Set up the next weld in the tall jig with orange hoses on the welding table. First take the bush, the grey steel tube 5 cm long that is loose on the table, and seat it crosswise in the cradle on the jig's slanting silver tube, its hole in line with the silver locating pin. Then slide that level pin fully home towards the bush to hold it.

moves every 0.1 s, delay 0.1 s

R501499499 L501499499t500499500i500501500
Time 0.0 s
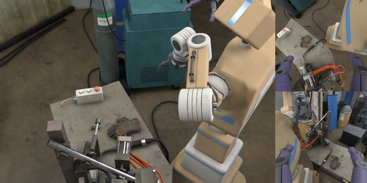C547 R569676543443539428422503563126t500426646i500574647e659675609 L539693460502595532591511460126t500575646i500426647e540645378

L494501499501498499500t500488500i500512500
L482503499503495496500
L469507501506492493500t500489500i500511500
L460511504509489492500t500493500i500511500
L457514505510486492500t500494500i500511500
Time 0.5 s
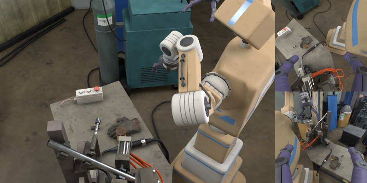C547 R569676543443539428422503563126t500426646i500574647e659675609 L530696461507592538595506469107t500562646i500439647e536648377

L460516506511485493500t500495500i500511500
L463518506511485494500t500494500i500511500
L465520507511484495500t500493500i500511500
L467522508511484497500t500492500i500511500
L468524509512484497500t500492500i500511500
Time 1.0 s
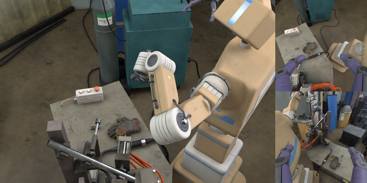C547 R569676543443539428422503563126t500426646i500574647e660675609 L509705465506582557600496495080t500552646i500455647e524663374

L468525511512484498500t500492500i500512500
L468526513511483499500t500492500i500512500
L469527514510482499500t500492500i500505500
L469528516510482499500t500491500i500505500e487554511
L469529518509482500500t500489500e492542510
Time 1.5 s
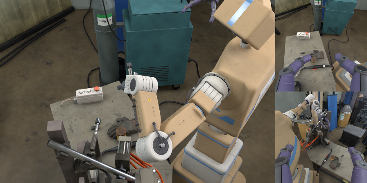C547 R569676543443539428422503563126t500426646i500574647e660675609 L491719472491569572597489522054t500540646i500469647e513691375

L469529519508481500500t500496499i500508498
L469529521507480500500t500485496i500524492
L468528522506480500500t500494499i500507498e490531520
L467528524504479501500t500484497i500516495e486540531
L468528525502480501500t500504502i500487504
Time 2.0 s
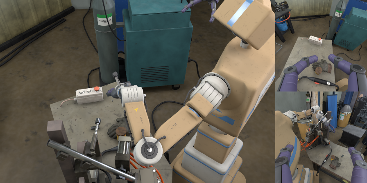C547 R569676543443539428422503563126t500426646i500574647e660675609 L473735483468560573584483551024t500525644i500485643e509709382

L470526526501479500500
L472525526499479500500t500508502
L474522526497479500500
L476520525496480500500
L478518525495480500500
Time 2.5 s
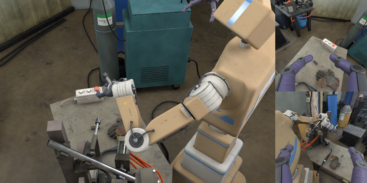C547 R569676543443539428422503563126t500426646i500574647e660675609 L457750496445562556560483578039t500528646i500473646e502725404

L480517524495480500500e492503554
L484515522494480500500e494499554
L487514520493480499500
L491512520493481499500e505500558
L495509518493481498500e509498556
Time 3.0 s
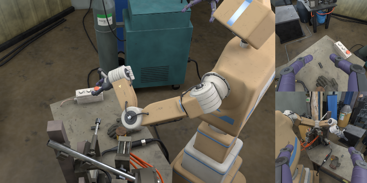C547 R569676543443539428422503563126t500426646i500574647e660675609 L446760508432568527530492595039t500528646i500473647e499728432

L498507514494484498500e509494546
L501504510495488498500
L502501505496492499500
hold
hold
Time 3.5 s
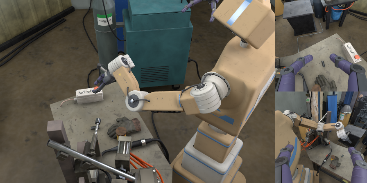C547 R569676544443539428422503563126t500426646i500574647e660675609 L446763514431572505508501600039t500528646i500473647e503726453

hold
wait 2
L501498498
L501497497
hold
hold
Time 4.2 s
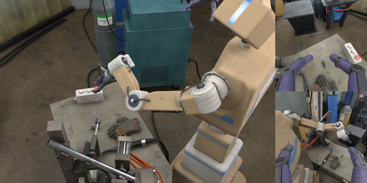C547 R569676544443539428422503563126t500426646i500574647e660675609 L445763513430572505508500600039t500528646i500473647e503726454

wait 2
R501502498e496506501 L502501498e498499501
R501507498e495512502 L502506498e497501502
R500511499e494517502 L501511498e496505502
R500515499e494521502 L500515498e496509502
R501519498e494524502 L500518499e497513502
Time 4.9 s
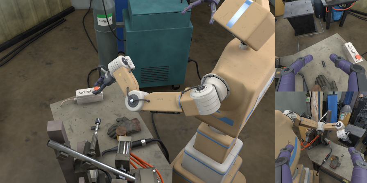C547 R569679544443539428422503563126t500426646i500574647e659679610 L446766513430572505508500600039t500528646i500473647e502727454

R501523498e495526502 L501522499e497515501
R501525498e496527502 L502525498e496515499
R501524499e496526502 L501524498e497516500
R500520499e496524501 L501519499e497516501
R500518498e495522501 L501518499e498516502
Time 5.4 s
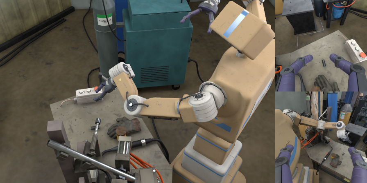C547 R569692544443539428422503563126t500426646i500574647e657693611 L445779513430572505508501600039t500528646i500473647e500736454

R501520498e495523501 L501519498e498517501
R501520498e496523501 L501519498e498517501
R500519499e496523501 L501519498e498517501
R500519499e495523501 L501519498e498518502
R501520498e495524501 L501520498e498520502
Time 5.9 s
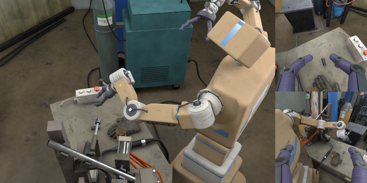C547 R569703544443539428422503563126t500426646i500574647e656705611 L445790513430572505508500600039t500528646i500473647e499745455

R501521498e496525502 L501520499e499522502
R500522498e496525502 L501521499e500524501
R500520499e496523502 L502520499e500524501
R501519499e496522501 L502519499e501525501
R501520498e496523502 L502520499e502528500
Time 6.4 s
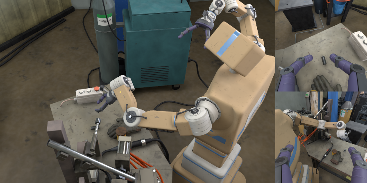C547 R569714544443539428422503563126t500426646i500574647e654718612 L445801513430572505508500600039t500528646i500473647e499757455

R500519498e496522502 L501519499e502527500
R500518499e496522502 L501518498e501526501
R501519499e495523502 L501519498e501528501
R501520498e495524502 L501519499e501528501
R501521498e496524502 L501520499e501527501
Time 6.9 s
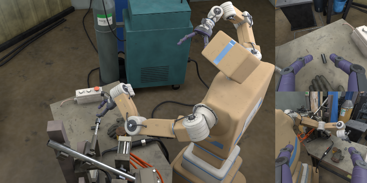C547 R569725544443539428422503563126t500426646i500574647e653730613 L446813513431572505508500600039t500528646i500473647e500772455

R501522499e496525502 L501521498500500500500e501528500
R501519499e495523502 L502519498e501527501
R500519498e495523502 L502518498e501526502
R500519498e495523502 L501518499e501526502
R501520499e495524502 L501519499e501526501
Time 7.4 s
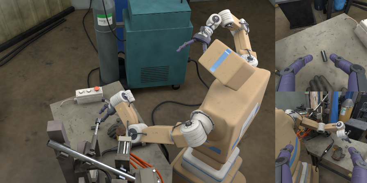C547 R569737544443539428422503563126t500426646i500574647e652743614 L446824513431572505508500600039t500528646i500473647e501788456

R501520499e494525502 L501520498e501527501
R501517498e493523502 L501516498e502527504
R501512498e492519502 L501511499e504526507
R501507498e493514501 L502506499e503517505
R501503498e495508501 L502502499e500507501
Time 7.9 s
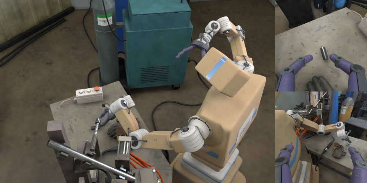C547 R569747544443539428422503563126t500426646i500574647e649755615 L445834513431572505508500600039t500528646i500473647e503803458

Le498500499
hold
hold
L498507501500496500500
L493517505501492500500
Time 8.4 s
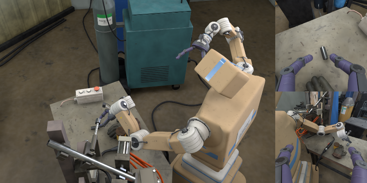C547 R569748543443539428422503563126t500426646i500574647e648756615 L446834513431572505508500600039t500528646i500473647e503805459

L488526507501488500500
L485532508501486499500
L485529505501489500500
L487524502501494501500
L490519499501498501500
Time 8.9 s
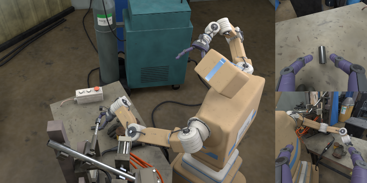C547 R569748543443539428422503563126t500426646i500574647e648756615 L439848517432572491488501599039t500528646i500473647e500795463

L493515499
L497508499
hold
hold
R500499499
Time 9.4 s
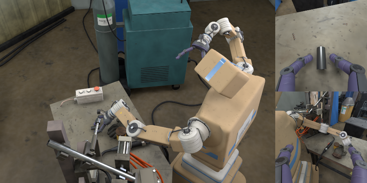C547 R569748543443539428422503563126t500426646i500574647e648756615 L436855517431572490486500599039t500528646i500472647e501795465

Lt500495500i500505500
hold
hold
Lt500495500i500505500
Lt500495500i500505500
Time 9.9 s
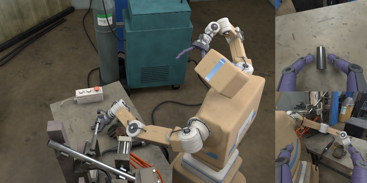C547 R569748544443539428422503563126t500426646i500574647e648756615 L436855517431572490486500599031t500524646i500476647e501795465

Lt500495500i500505500
Lt500495500i500505500
Lt500495500i500505500
Lt500495500i500505500
Lt500498499i500503499
Lt500495498i500509497
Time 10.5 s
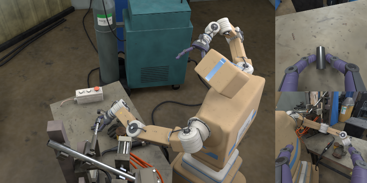C547 R569748544443539428422503563126t500426646i500574647e648756615 L436855517431572491486500599019t500517647i500482647e501795465

Lt500491496i500515494
L501499498t500489495i500516493
L505492498t500488496i500516494
L509483498
L513475498500503500500t500490496i500513495
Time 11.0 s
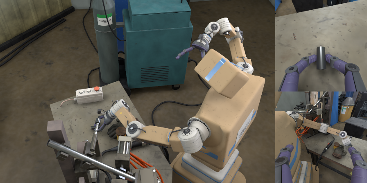C547 R569748544443539428422503563126t500426646i500574647e648756615 L437853517431572491486500599017t500517646i500484646e500795465

L515471496500506499500t500489495i500515494e498508488
L515468492500510499500
L515468491500513500500t500489496
L511474491500511500500e508520493
L508481493499508500500e511519498
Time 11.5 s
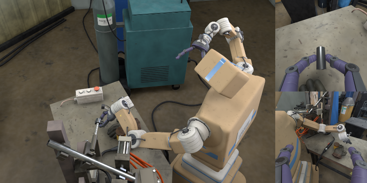C547 R569748543443539428422503563126t500426646i500574647e648756615 L444838514431572503503499600017t500517646i500484646e500801457

L505489494499504500500
hold
hold
L501498499
hold
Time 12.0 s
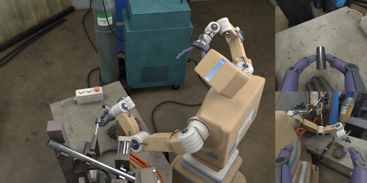C547 R569748543443539428422503563126t500426646i500574647e648756615 L445835513431572506508500600017t500517646i500484646e504806457

R501497499 L501496499
R501493498e498496500 L501492499e498490501
R501490498e497492500 L501488499e497483500
R501487498e498489499 L502485498e496479499
R501483499e498486499 L502482498e496476499
R501479499e498482499 L501478499e496471498
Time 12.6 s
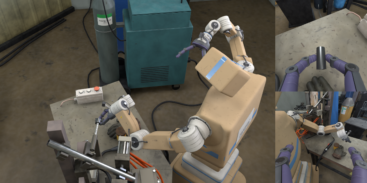C547 R569744543443539428422503563126t500426646i500574647e647753615 L445831513431572506508500600017t500517646i500484646e503801457

R501477498e498479499 L501476499e496469498
R500474498e498476498 L501473498e497468500
R500471499e497475498 L502470498e498468503
R501471499e497475498 L501470499e498467503
R501475498e498478499 L501475499e497469499
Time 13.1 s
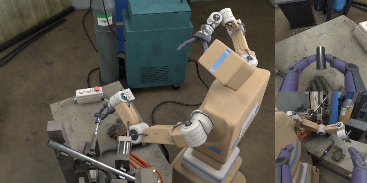C547 R569731543443539428422503563126t500426646i500574647e647741614 L445818513431572506508500600017t500517646i500484646e503786458

R501478498e499479499 L501477498e496470497
R500479499e500480499 L502477498e497471497
R500476499e499478499 L502475498e497470499
R501476499e499478499 L502475499e497470499
R501478499e499479499 L501477498e497472498
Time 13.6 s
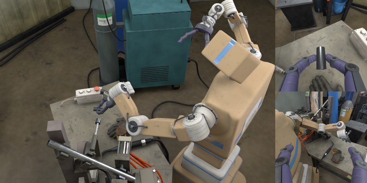C547 R569719543443539428422503563126t500426646i500574647e647729613 L445806513431572506508500600017t500517646i500484646e501770457

R500477498e499479499 L501476498e498472499
R500477498e499479499 L501477498e498473499
R501478498e499480499 L502478499e498474499
R501479499e499480499 L502478499e498474498
R501478499e499479499 L502477498e498473499
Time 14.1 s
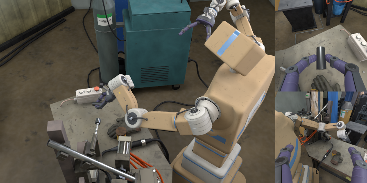C547 R569707543443539428422503563126t500426646i500574647e647718612 L445795513431572506508500600017t500517646i500484646e501756456

R501478499e499479499 L501477498e498473499
R501478498e499480499 L501477498e499474499
R500479498e499480499 L501478499e499474499
R500477498e498479499 L502476499e499473500
R501478499e499479499 L502477498e499474499
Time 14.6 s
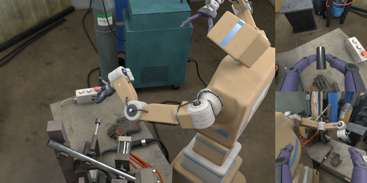C547 R569696543443539428422503563126t500426646i500574647e647707612 L445784513431572506508500600017t500517646i500484646e500743456

R501477499e499479499 L502476498e499473499
R501476499e499478499 L501476498e499472499
R501477498e499478499 L501476498e499473500
R500477498e498478499 L501476499e499473501
R500478498e498479500 L502477499e499475501
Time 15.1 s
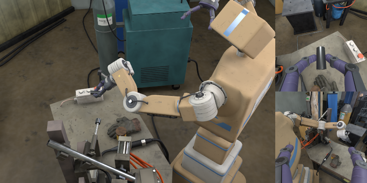C547 R569685543443539428422503563126t500426646i500574647e647695612 L445772513431572506508500600017t500517646i500484646e500729455

R501478499e498480500 L501477498e499475500
R501479499e499480500 L501478498e499475500
R501477498e499479500 L502477499e499474500
R501476498e498478500 L502477498e499473501
R501477498e498479500 L501477498e499474501
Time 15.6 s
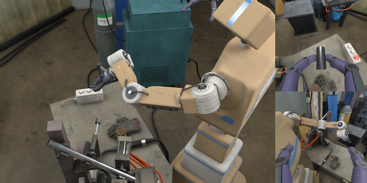C547 R569674543443539428422503563126t500426646i500574647e647684612 L445761513431572506508500600017t500517646i500484646e499716455

R501480499e498481500 L501479498e499476501
R501480499e498482500 L501479499e499476501
R501480498e498481500 L502479498e499475501
R501481498e499481500 L502480498e499476500
R501483498e500483500 L501482498e499477499
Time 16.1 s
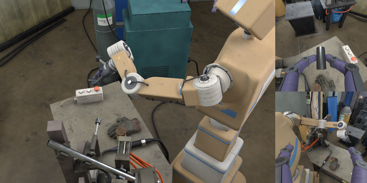C547 R569663544443539428422503563126t500426646i500574647e647674612 L445750513431572506508500600017t500517646i500484646e499703455

R501486499e500486500 L501485498e499479500
R500491499e499491500 L502490498e499485501
R500494498 L501493499e499490501
L501496499
hold
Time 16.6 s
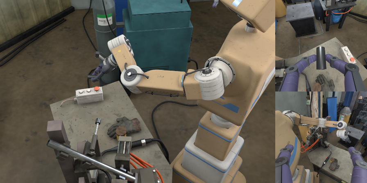C547 R569657544443539428422503563126t500426646i500574647e647668612 L445745513431572506508500600017t500517646i500484646e498695455

hold
hold
L500496493504499499500
L499493487509499499500
L498491481514498498500
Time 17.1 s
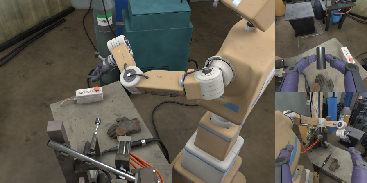C547 R569657544443539428422503563126t500426646i500574647e647667612 L445744512431572508507496600017t500517646i500484646e498695453

L497488476517497497500
L498485472518496497500
L499482470518495497500e495500454
L500480468518494497500e496492452
L502479467518493497500e498488451
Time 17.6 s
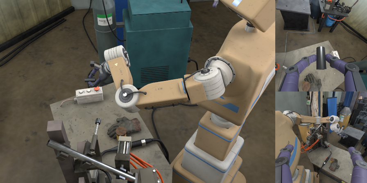C547 R569657543443539428422503563126t500426646i500574647e647667612 L444737499433570525500466594017t500517646i500484646e494697432

L504478465517492497500
L505477463517492497500
L505477461516491498500
L505476459516490499500
L506476457516489499500
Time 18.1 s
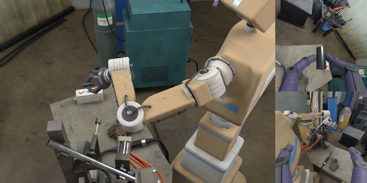C547 R569657543443539428422503563126t500426646i500574647e647667612 L445726480431563536485439578016t500517646i500484646e496692406

R502499500 L507477455515489500500
L507477452514488500500
L508477450513487500500
L509480450510487500500
L509481449507487499500
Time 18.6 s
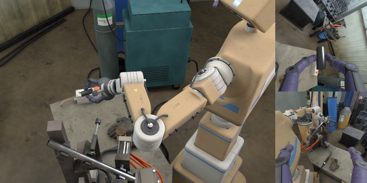C547 R569657543443539428422503563126t500426646i500574647e647668612 L448715456423553535470422555016t500516646i500484646e509679379

L508483448504486498500
L508484449502485497500
L508486449500483496500t500488495i500514495
L508488451498483495500
L507490454496482494500e505478504
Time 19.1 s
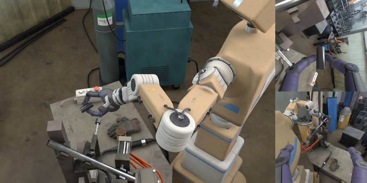C547 R569657543443539428422503563126t500426646i500574647e647668612 L452707428418556516454421540016t500516646i500483646e526659367

L508492459495482493500e500470511
L509496466494482493500e496461519
L509500470493482493500e493456527
L508504474493483493500e490457534
L506507477493483494500e486462540
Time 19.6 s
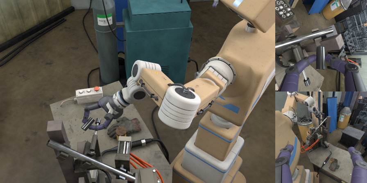C547 R569657543443539428422503563126t500426646i500574647e647667612 L456706408426565484433431529016t500516646i500483646e528641373

L504510480493483495500e480471544
L503513482493483495500e474482544
L501516483492484496500e470494543
L500520483491483497500
L499524486491484499500
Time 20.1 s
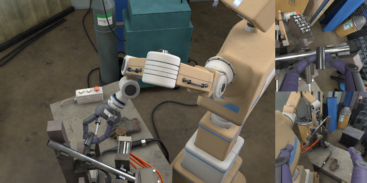C547 R569657543443539428422503563126t500426646i500574647e647667612 L457714398441567455421440515016t500516646i500483646e517628395

L499526488491485500500
L500523493492488501500
L501517497494492501500
L501509500496496501500
L502502500
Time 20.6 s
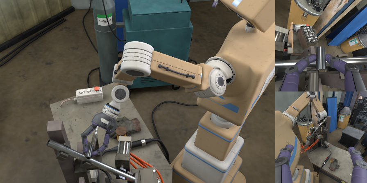C547 R569657543443539428422503563126t500426646i500574647e647667612 L456726393453559434419441505016t500516646i500483646e501638417

hold
hold
hold
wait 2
L502499501
hold
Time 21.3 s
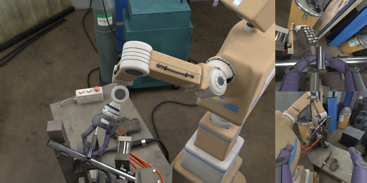C547 R569657543443539428422503563126t500426646i500574647e647667612 L457726393453558433419441505016t500516646i500483646e500639419

hold
L501498499
hold
L501502499
L501508499501501500500
L501512499
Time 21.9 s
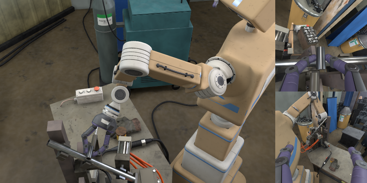C547 R569657543443539428422503563126t500426646i500574647e647667612 L457727393453558433419441505016t500516646i500483646e500639419

L501514500
L501513500
L501509500
L502505500
hold
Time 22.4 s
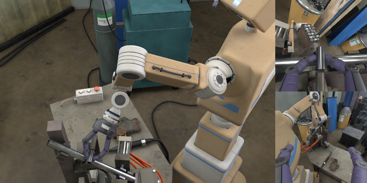C547 R569657543443539428422503563126t500426646i500574647e647667612 L456734393453559434419441506016t500516646i500483646e497644421

hold
hold
Lt500495498i500508497
Lt500499500i500501500
Lt500502500i500498500
Lt500504500i500496500
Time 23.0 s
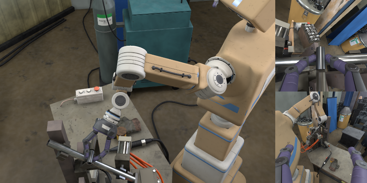C547 R569657543443539428422503563126t500426646i500574647e647667612 L457735393453559434419441506019t500517646i500482647e497645421

Lt500509500i500492500
Lt500509500i500492500
Lt500506500i500495500
hold
L503496499
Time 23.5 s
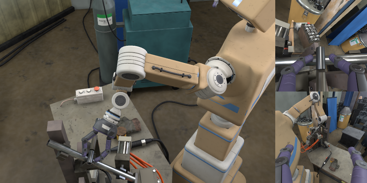C547 R569657543443539428422503563126t500426646i500574647e647667612 L457734393453559434419441506036t500526646i500474647e497645421

L506490499
L510484503501501501500
L513480510503503502500
L513483521507506502500
L510492532510508503500
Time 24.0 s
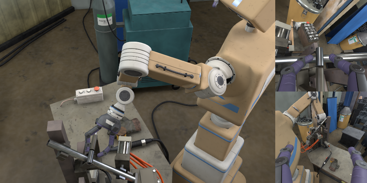C547 R569657543443539428422503563126t500426646i500574647e647667612 L460728397449560438421440506036t500527646i500474647e500640419

L507500538512510504500
L505503541514511504500
L505504542514511504500
L506503541514511504500
L504505540513510504500
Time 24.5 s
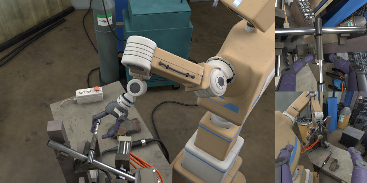C547 R569657543443539428422503563126t500426646i500574647e647667612 L463729419435567464426433506036t500527646i500474647e502635420

L500507535510508503500
L496509529506505502500
L492510521e490516508
L493508513501501500500e491516500
hold
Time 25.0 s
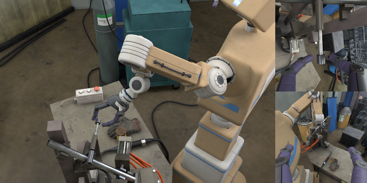C547 R569657544443539428422503563126t500426646i500574647e647667612 L461734435430568478429429505036t500527646i500474647e499639427

hold
hold
L501499500
hold
hold
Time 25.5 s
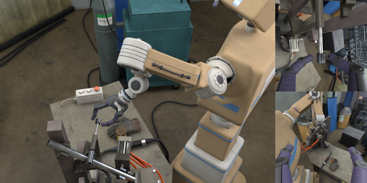C547 R569657543443539428422503563126t500426646i500574647e647667612 L460734435430568479429429505036t500527646i500474647e498641426

Lt500495500i500505500
hold
Li500505500
Lt500496500i500505500
Lt500496500i500505500
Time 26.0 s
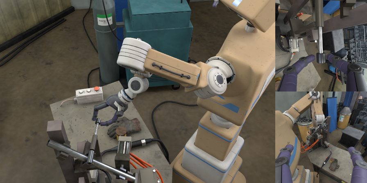C547 R569657543443539428422503563126t500426646i500574647e647667612 L460734435430568479429429505027t500522646i500478647e498641426

Lt500496500i500505500
Lt500496500i500505500
Lt500496500i500501500
Lt500498499i500505498
Lt500492497i500514495
Lt500487494i500522490
Lt500486494i500523490
L501498497t500485494
L501498494
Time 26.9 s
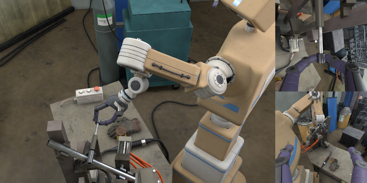C547 R569657543443539428422503563126t500426646i500574647e647667612 L460735435430568479429429505016t500516645i500484646e498641426

L501498489
L501498485
L500498481
L500498479
L500498480
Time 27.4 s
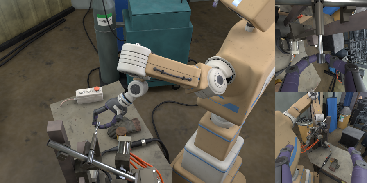C547 R569657543443539428422503563126t500426646i500574647e647667612 L460734430430569479429429505016t500516645i500484646e499641418

L501498482
L501498486e505499486
L501499490e504496494
L501498493e503497496
L501498494e502500495
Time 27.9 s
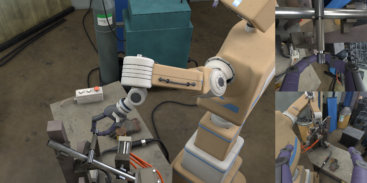C547 R569657543443539428422503563126t500426646i500574647e647667612 L459735422430568479429429505016t500516645i500484646e501642407

hold
L502498496
hold
hold
Lt500489496i500517493
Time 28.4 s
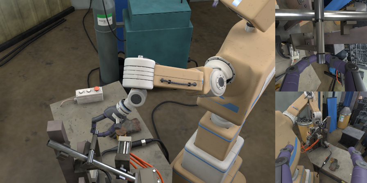C547 R569657544443539428422503563126t500426646i500574647e647667612 L459734421430568480429429505016t500516645i500484646e502642405

Lt500496499i500506498
Lt500501500i500499500
L501499497t500503500i500497500
L501499498t500505500i500495500
Lt500516500i500484500
Li500486500
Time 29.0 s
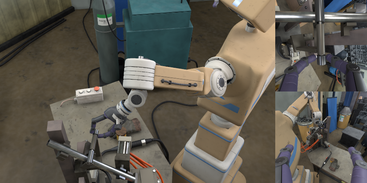C547 R569657543443539428422503563126t500426646i500574647e647667612 L459734420430568479429429505024t500521646i500480647e502642405

Lt500510500i500490500
hold
hold
L502497500
L506491499
L510484501500501500500
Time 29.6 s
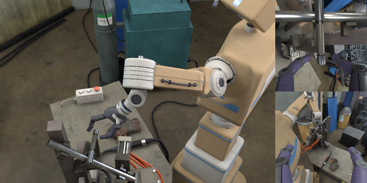C547 R569657543443539428422503563126t500426646i500574647e647667612 L459734420430568479429429505049t500533646i500468647e502641405

L506477514500504500500
L499474529500506500500
L491475541500509500500
L486478546500510500500
L484479547500511500500e500495512
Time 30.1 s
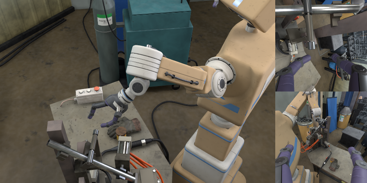C547 R569657543443539428422503563126t500426646i500574647e647667612 L459724431429568485430429511049t500533646i500468647e506633409

L485479544500511500500e498500507
L488483535501509500500e498501505
L492487526501507501500e499499506
L496492514
hold
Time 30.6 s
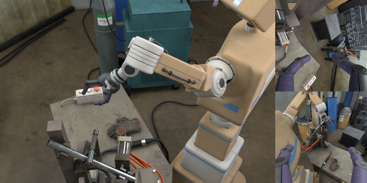C547 R569657543443539428422503563126t500426646i500574647e647667612 L452715452427568497433429522049t500533646i500468647e506631414

hold
hold
hold
hold
hold
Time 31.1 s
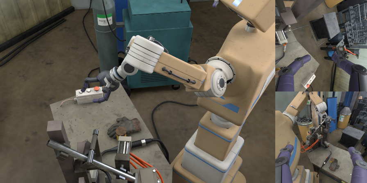C547 R569657543443539428422503563126t500426646i500574647e647667612 L451714453427568498433429523049t500533646i500468647e506631415

L501500498
hold
L502499499
hold
hold
hold
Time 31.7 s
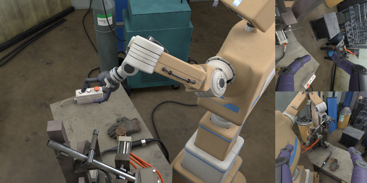C547 R569657543443539428422503563126t500426646i500574647e647667612 L451714453427568498433429523049t500533646i500468647e506631415

hold
hold
hold
hold
hold
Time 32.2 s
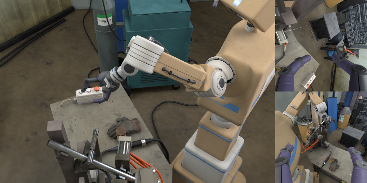C547 R569657543443539428422503563126t500426646i500574647e647667612 L451714453427568498433429523049t500533646i500468647e506631415

hold
hold
hold
hold
hold
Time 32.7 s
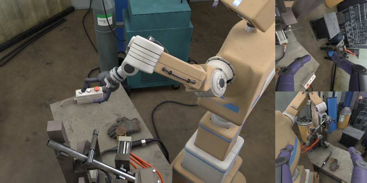C547 R569657543443539428422503563126t500426646i500574647e647667612 L451714453427568498433429523049t500533646i500468647e506631415

done
